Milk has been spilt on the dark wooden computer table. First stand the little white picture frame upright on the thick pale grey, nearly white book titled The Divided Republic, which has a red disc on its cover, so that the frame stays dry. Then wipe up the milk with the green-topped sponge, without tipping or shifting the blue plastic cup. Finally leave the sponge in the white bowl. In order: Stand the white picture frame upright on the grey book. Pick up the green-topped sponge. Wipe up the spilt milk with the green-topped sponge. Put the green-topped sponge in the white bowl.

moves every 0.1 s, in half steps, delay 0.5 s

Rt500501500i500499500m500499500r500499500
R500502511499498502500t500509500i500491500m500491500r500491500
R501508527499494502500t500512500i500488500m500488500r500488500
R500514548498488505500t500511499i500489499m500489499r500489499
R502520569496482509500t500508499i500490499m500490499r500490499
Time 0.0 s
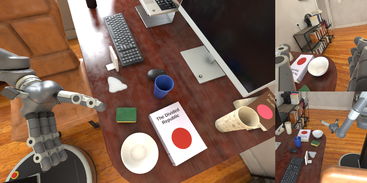C565 R465593265576507435437534430152t500408676i530590678m500590678r470590678e376500286

R500522583495476511500t500507500i500489500m500489500r500489500
R500524588493470515500t500506500i500495500m500495500r500495500
R501524586493468516500t500507500i500495500m500495500r500495500
R502522578493468515500t500504500i500499500m500499500r500499500
R502520573493466515500t500501500i500495500m500495500r500495500
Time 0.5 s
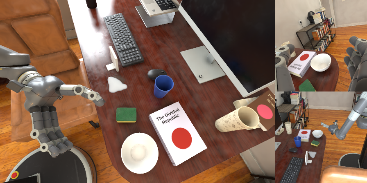C565 R465596275581509442442530424131t500421676i530576678m500575678r470575678e374502287

R500520572493466516500t500500499i500498500m500498500r500498500
R499520570493466516500t500502499i500499500m500499500r500499500
R498518567493466516500t500509501i500496501m500496501r500496501
R496518564493466516500t500503500i500501500m500501500r500501500
R492520562495468515500t500505500i500498500m500498500r500498500
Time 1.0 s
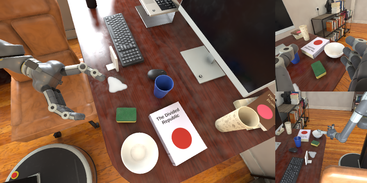C565 R466603298592518466463518409117t500428676i530568678m500568678r470568678e371503288

R490522561495468515500t500499500i500502500m500502500r500502500
R487524562493466516500i500501500m500501500r500501500
R485524563493466516500t500498500
R479526565493468516500
R474530567493468516500
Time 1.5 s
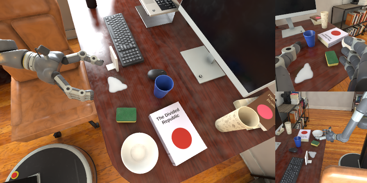C565 R465609318595530493490508401109t500433676i530565678m500565678r470565678e371500286

R470532572493466516500
R470536576494468517500
R472542582495470515500
R490546577495476511500
R513548565497486507500e534542522
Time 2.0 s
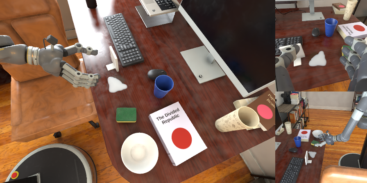C565 R460616337588544518520501402111t500432676i530566678m500566678r470566678e373499285

R528542545500492504500
R531530525501496503500
R519516511
R509504504
hold
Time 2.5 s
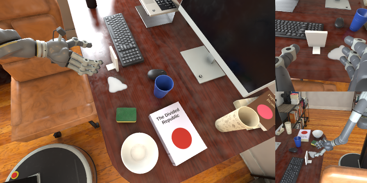C565 R455628358576555534542499409111t500431676i530566678m500566678r470566678e378506289

hold
R503502499
R514510504
R526520510500502500500
R535528516
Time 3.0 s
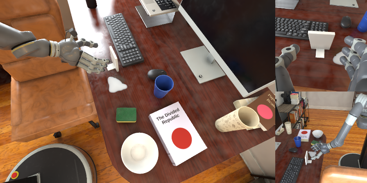C565 R460633361575555536543500410111t500431676i530566678m500566678r470566678e382510291

R540532518
R541530516
R537526515
R531522514
R526518511
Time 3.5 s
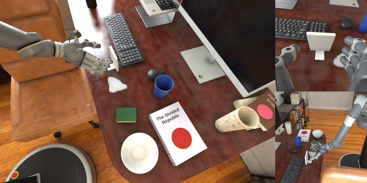C565 R465637363576555535542500409111t500431676i530566678m500566678r470566678e385515293

R515510507
hold
hold
hold
Rt500505500i500497500m500497500r500497500
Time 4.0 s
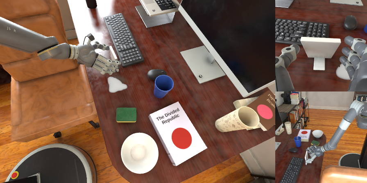C565 R474644368576555535542500409111t500431676i530566678m500566678r470566678e391525295

Rt500513500i500489500m500489500r500489500
Ri500489500m500489500r500489500
Ri500489500m500489500r500489500
Ri500495500m500495500r500495500
Rt500491500i500495500m500495500r500495500
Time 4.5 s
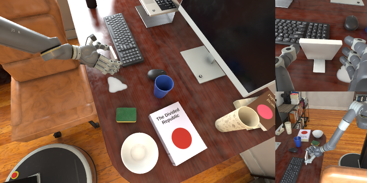C565 R475644368575555535542500409110t500432676i530566678m500566678r470566678e391526295

Ri500495500m500501500r500495500
Rt500498500i500499500m500499500r500499500
Rt500507500i500498500m500497500r500498500
Rt500512500i500497500m500494500r500497500
Rt500504500i500498500m500497500r500498500
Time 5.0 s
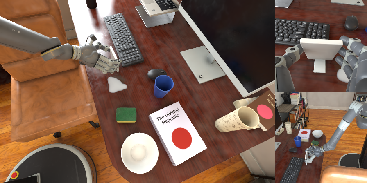C565 R475644368575555535542500409089t500442676i530553678m500554678r470553678e391525295

Ri500499500m500499500r500499500
Rt500503500i500499500m500497500r500499500
Rt500507499i500497499m500495499r500497499
Rt500508499
Rt500508500i500496500m500493500r500496500
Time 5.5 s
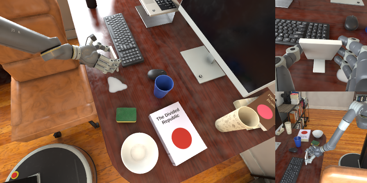C565 R475644368575555535542500409086t500442677i530549678m500552678r470549678e391525295

Rt500509500i500495500m500491500r500496500
hold
hold
hold
Re482506505
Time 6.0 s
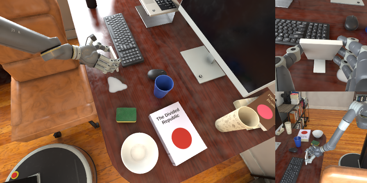C565 R475644368575555535542500409086t500444676i530547678m500553678r470546678e391526295

Re458514510
R500500500e449518510
Re448522509
Re448524508
Re449526506
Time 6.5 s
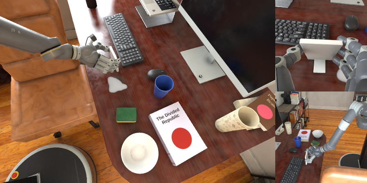C565 R475644368575555535542500409085t500444676i530547678m500553678r470544678e390526296

Re449530506
Re450532504
Re453536503
Re453538501
Re457534498
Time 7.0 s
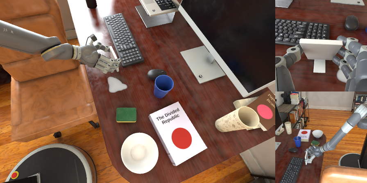C565 R475644368575555535542500409085t500444676i530547678m500552678r470544678e376532298

Re466532498
Re472532498
Re473528497
Re481522498
R501498498e487516499
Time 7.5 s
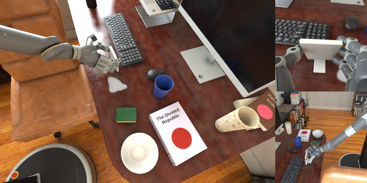C565 R475644368575556535542500409085t500444676i530547678m500552678r470544678e363541298

R501486498e488498497
R502468496e490484498
R508450488
R518446471
R530460448
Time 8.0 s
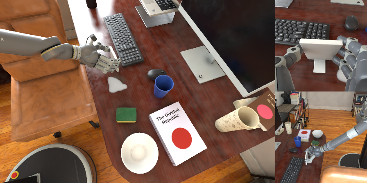C565 R475644368575556535542500409085t500444676i530547678m500552678r470544678e357547298

R541476428e449580486
R548484418e471584487
R552486414e488576488
R553488412
R553494412
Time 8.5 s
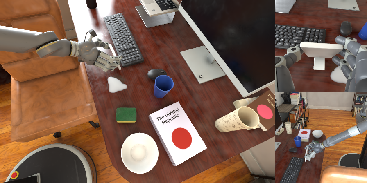C565 R479634361575556535542500409085t500444676i530543678m500553678r470544678e349549296

R557490412
R560490411
R563492414e545524507
R565492419e554512511
R568492421e564500513
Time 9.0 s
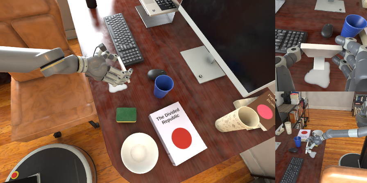C565 R492630338575556535543500410085t500445676i530543678m500553678r470544678e346568293

R570492422e571498512
R573492425e580492512
R576492429e584494507
R579490432e587498502
R580492433e595488499
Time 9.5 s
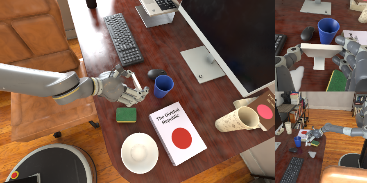C565 R510628315575555535542500409085t500445676i530543678m500553678r470544678e360574295

R581492436e596484495
R582490438
R580490439e589512478
R575490441e582516473
R562498449
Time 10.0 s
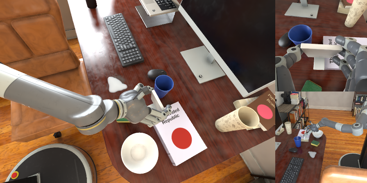C565 R531626296575556535542500409085t500445676i530543678m500553678r470544678e384572296

R548506462
R530522478501502498500
R513538491
R501540498
R498530499e501506498
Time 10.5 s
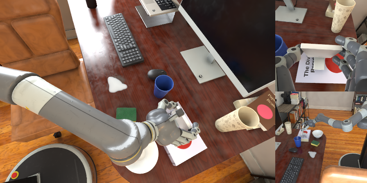C565 R550624281575556535542500409085t500445676i530543678m500553678r470544678e405573292

R496522498e504492502
Re502498501
R498512499
Ri500496499
R500500500
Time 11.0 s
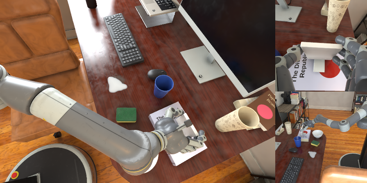C565 R556631277576555535542500409085t500444676i530544678m500553678r470544678e413577288

hold
hold
hold
hold
R500500500
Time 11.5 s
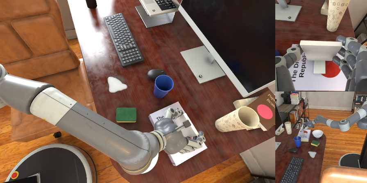C565 R556632277576555535542500409085t500444676i530545678m500553678r470544677e413576288

hold
hold
hold
Rt500505500i500498500m500494500r500499500
Rt500501500i500499500m500499500r500499500
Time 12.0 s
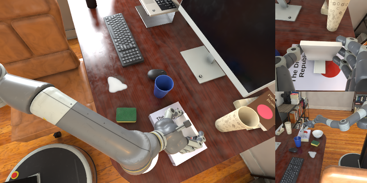C565 R556632277576555535542500409085t500444676i530545678m500553678r470544678e413576288

Rt500499500i500501500m500501500r500501500
Rt500498500i500503500m500503500r500503500
Rt500496500i500504500m500504500r500505500
Rt500494500i500509500m500506500r500510500
Rt500490500i500518500m500509500r500519500
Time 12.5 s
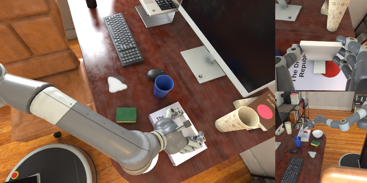C565 R556632277576555535542500409086t500444676i530545678m500553678r470544678e413576288

Rt500494500i500514500m500506500r500515500
Rt500497500i500508500r500509500
hold
hold
hold
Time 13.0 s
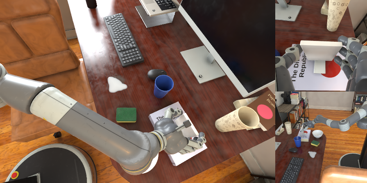C565 R556632277576555535542500409099t500438676i530555678m500560678r470554678e413576288

hold
hold
R485496493
R470488489
R449476486
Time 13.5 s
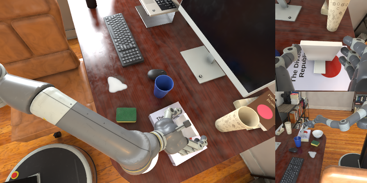C565 R556632277576555535542500409104t500435676i530563678m500563678r470563678e413576288

R433472488
R420482503494504499500e422482528
R409494523489506500500e397480530
R400504536485508500500e377490524
R400510538483512499500e366496515
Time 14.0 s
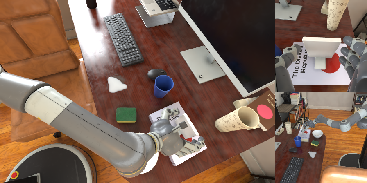C565 R550629275576555535542500409104t500435676i530563678m500563678r470563678e408574291

R403512540483512499500
R402512542481512498500
R402512542481514498500
R402512542483512499500
R407512541483510499500
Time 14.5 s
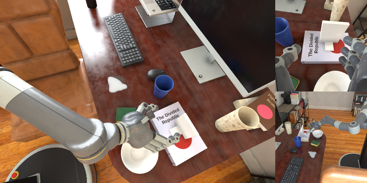C565 R525628281578557525536491407104t500435676i530563678m500563678r470563678e379571297

R417516537486510498500
R440528532490508498500
R466538522494504499500
R491540511
R505536504
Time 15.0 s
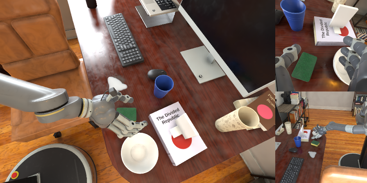C565 R498631291581558507526476407105t500435676i530563678m500563678r470563678e348561295

R506522501
R502506501
hold
hold
R509510500t500505500i500496500m500497500r500495501
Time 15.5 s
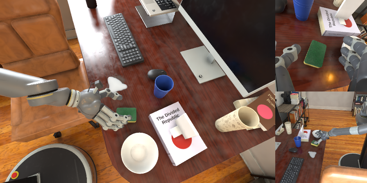C565 R490639296582557501522470407105t500435676i530563678m500563678r470563678e344556294

R516520498t500513500i500488500m500489500r500487501
R519530497m500489500r500488500
R518536499i500490500m500489500r500490500
R513538499m500495500
R511538500t500492500i500499500m500500499r500499500
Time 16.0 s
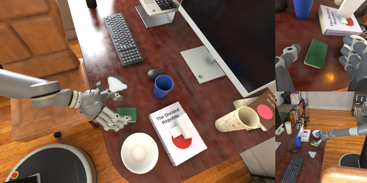C565 R491642296582558501522471407104t500435676i530562678m500563678r470562678e346559294

R507532499t500497500i500497500m500498500r500497500
R503524499t500502500i500499500m500499500r500499500
R500514500t500503499
Rt500506500i500498500m500498500r500498500
Rt500509499i500495499m500495499r500496499
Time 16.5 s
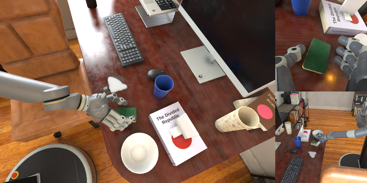C565 R495652296582558501522471407081t500446676i530550678m500550678r470549678e350568294

Rt500501500i500500499m500499500r500500499
Rt500503500i500497500m500497500r500496500
Rt500509500i500490500m500490500r500489500
Rt500512500i500488500m500488500
Rt500512500i500489500m500489500r500490500
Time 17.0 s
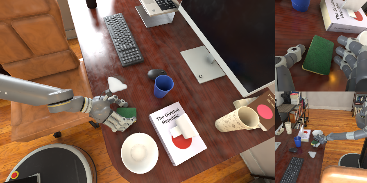C565 R496655296582558501522471407076t500448676i530547678m500548678r470547678e351572294

Rt500505500i500496500m500495500
Rt500505500i500497500m500497500
Rt500504499i500499500m500499500r500498500
Rt500509498i500496499m500496499r500495499
Rt500515496i500493499m500493499r500492498
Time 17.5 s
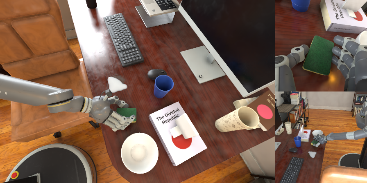C565 R496655296582558501522471407054t500459676i530536678m500536678r470537678e351572294

Rt500515496i500493499m500493499r500491498
Rt500512497m500494499r500491498
Rt500506499m500496500r500493499
Rt500502500m500498500
Rt500500501i500500501r500495500
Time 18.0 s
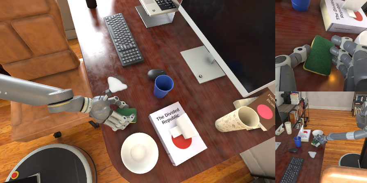C565 R496655296582558501522471407043t500465675i530531677m500531677r470535678e351572294

Rt500499501i500501501
Rt500499501m500500501r500496500
hold
Rt500500501
R500498500i500501500
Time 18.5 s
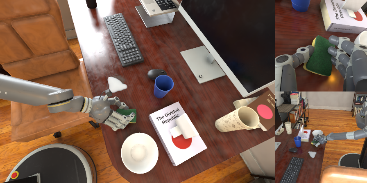C565 R496655296582558501522471407034t500471674i530527677m500528677r470532678e351572294

R501484503t500501500
R499470506
R494466524
R487472543t500502499
R481486566497498501500
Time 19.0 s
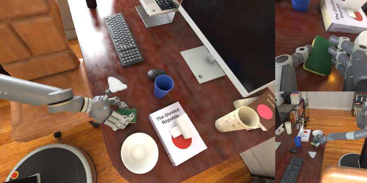C565 R496655296582558501522471407038t500466676i530527678m500528678r470533679e351571294

R477498586496494500500
R475502594496494500500m500501500
R476502592496496500500e558424508
R481512577497496501500e544462504
R485526553e527498503
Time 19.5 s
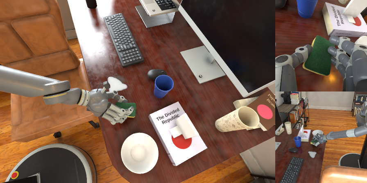C565 R493648305581558502523470407039t500466676i530528678m500528678r470533679e353556297

R491534529500498500500e518520504
R498536510
R499524502
hold
hold
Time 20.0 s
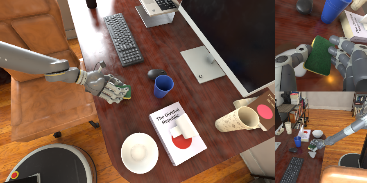C565 R487651327581558503527467410040t500465676i530528678m500529678r470533679e365542299

hold
R500502520
R498502539
R498502548
R497500551
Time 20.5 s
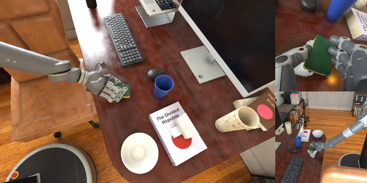C565 R487656328582558503527467410040t500466676i530528678m500529678r470533679e367546299

R498500554
R498502554
R495504550e535504500
R491502544e530504501
R477500531
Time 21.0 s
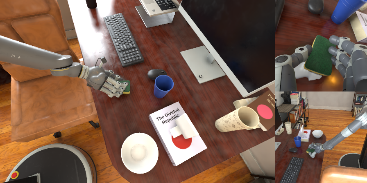C565 R487656338582558503527466410040t500466676i530528678m500530678r470533679e373544299

R462502516
R457502503
R463502490
R477502472
R491502457
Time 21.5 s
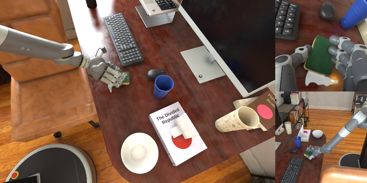C565 R484656350581558503527466410040t500466676i530528678m500530678r470533679e380544299

R500502447
R503502444m500499500
R503502444
R503500444
R502502446
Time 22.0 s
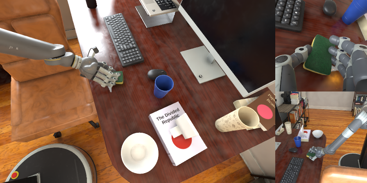C565 R476656346582558504528467410040t500466676i530528678m500529678r470533679e372541299

R504502451
R502500470
hold
hold
hold
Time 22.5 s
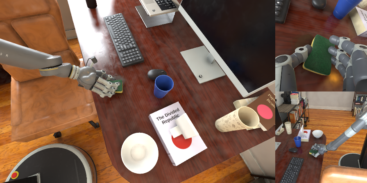C565 R477656332581558504528467410040t500466676i530528678m500529678r470533679e364541299

R502484496
R503466493
R509446480e479468493
R518438464501498503500e469470491
R529446445502496505500e456496491
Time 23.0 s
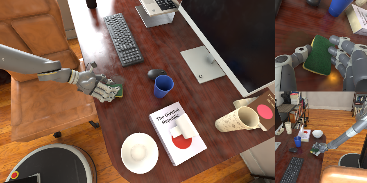C565 R477656328581558503527467410040t500465676i530528678m500529678r470533679e362541298

R536456429502496505500
R536464424502496505500e434586490
R535464428502496505500e453586492
R536464429503494508500
R542468420502492510500
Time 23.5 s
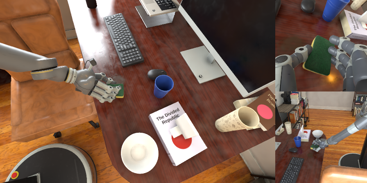C565 R481643320580560505530468410040t500465676i530528678m500529678r470533679e355535296

R546472411502490510500
R548478408504490511500
R549484406504492511500
R550492404504492511500
R550498404504492511500e605524510
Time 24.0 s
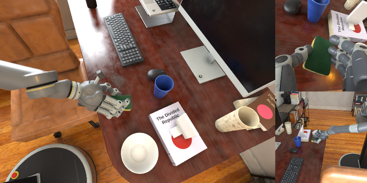C565 R491633300575565511537472411039t500466676i530528678m500528678r470533679e346555295

R549504406505492509500e605546501
R543508410503494508500e605534495
R537508422502494505500e592528491
R531510441502496505500e569536487
R517520466e538536489
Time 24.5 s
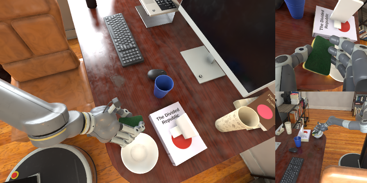C565 R505630274567571519546480414039t500466676i530528678m500528678r470533679e369561299

R507524484
hold
hold
hold
R499516502e502494501
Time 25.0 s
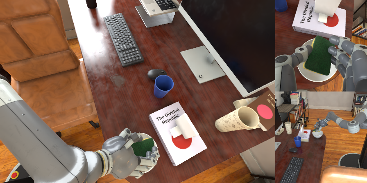C565 R514633256562575523551484415039t500466676i530528678m500528678r470533679e390571296

R498532504e502496501
R498538504e504496500
R499538502e505502498
R500534500e507500499
R498530499e505502498
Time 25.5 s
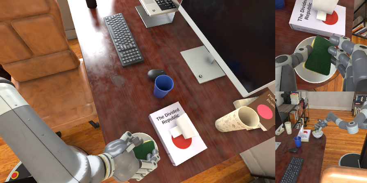C565 R514636256563574523551484415039t500466676i530528678m500528678r470533679e390571296

R500516500
R500504500
hold
hold
Rt500502500r500497500
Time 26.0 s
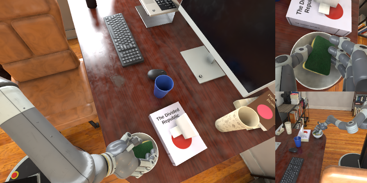C565 R514646256563574523551484415039t500466676i530528678m500528678r470533679e392572296

Rt500499500i500504501m500504500r500500499
Rt500494500i500510501m500510500r500505500
Rt500491500i500513500m500513500r500509499
Rt500491500i500511500m500511500
Rt500493500r500506500
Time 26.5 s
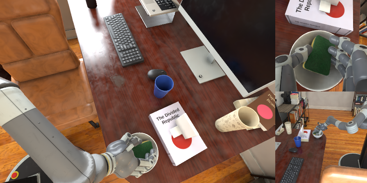C565 R513646256563574523551484415040t500465676i530528678m500528678r470533679e392572296

Rt500497500r500502500
hold
R500496500r500501500
R500476500e496500500
R498454499e492494503
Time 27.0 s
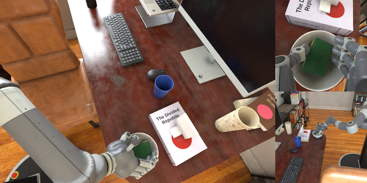C565 R514646256563574523551484415062t500456676i530542678m500542678r470542678e392572296

R491438496e486498502
R484428493501500498500e475506502
R466426487505502494500e463496505
R450434480509504489500e457478509
R445442480512504488500e451476511
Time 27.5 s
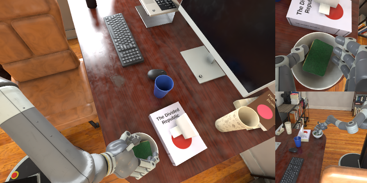C565 R513641256563574523551484415064t500455676i530542678m500542678r470542678e391571296

R449452482512504488500e453498503
R461464485508504493500e460518497
R474474489504502495500e472514498
R487488494
R496498498
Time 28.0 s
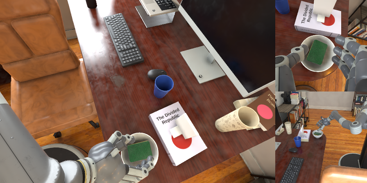C565 R503622252568568525547485413064t500455676i530542678m500542678r470543678e380568298

hold
hold
hold
hold
hold
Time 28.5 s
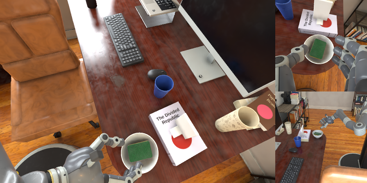C565 R497616250572564527545487412064t500455676i530542678m500542678r470543678e374570297

hold
hold
hold
hold
hold
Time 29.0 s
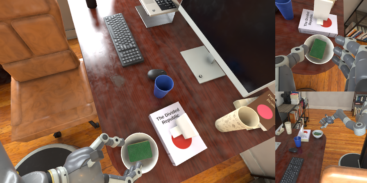C565 R497616250572564527545487412064t500455676i530542678m500542678r470543678e374570297

hold
hold
hold
hold
hold
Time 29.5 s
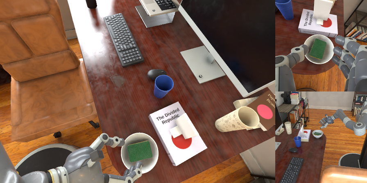C565 R497616250572564527545487412064t500455676i530542678m500542678r470543678e374570297

hold
hold
hold
hold
hold
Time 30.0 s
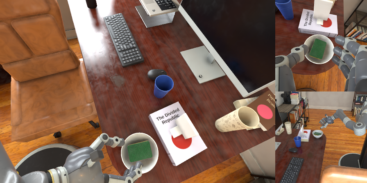C565 R497616250572564527545487412064t500455676i530542678m500542678r470543678e374570297

done
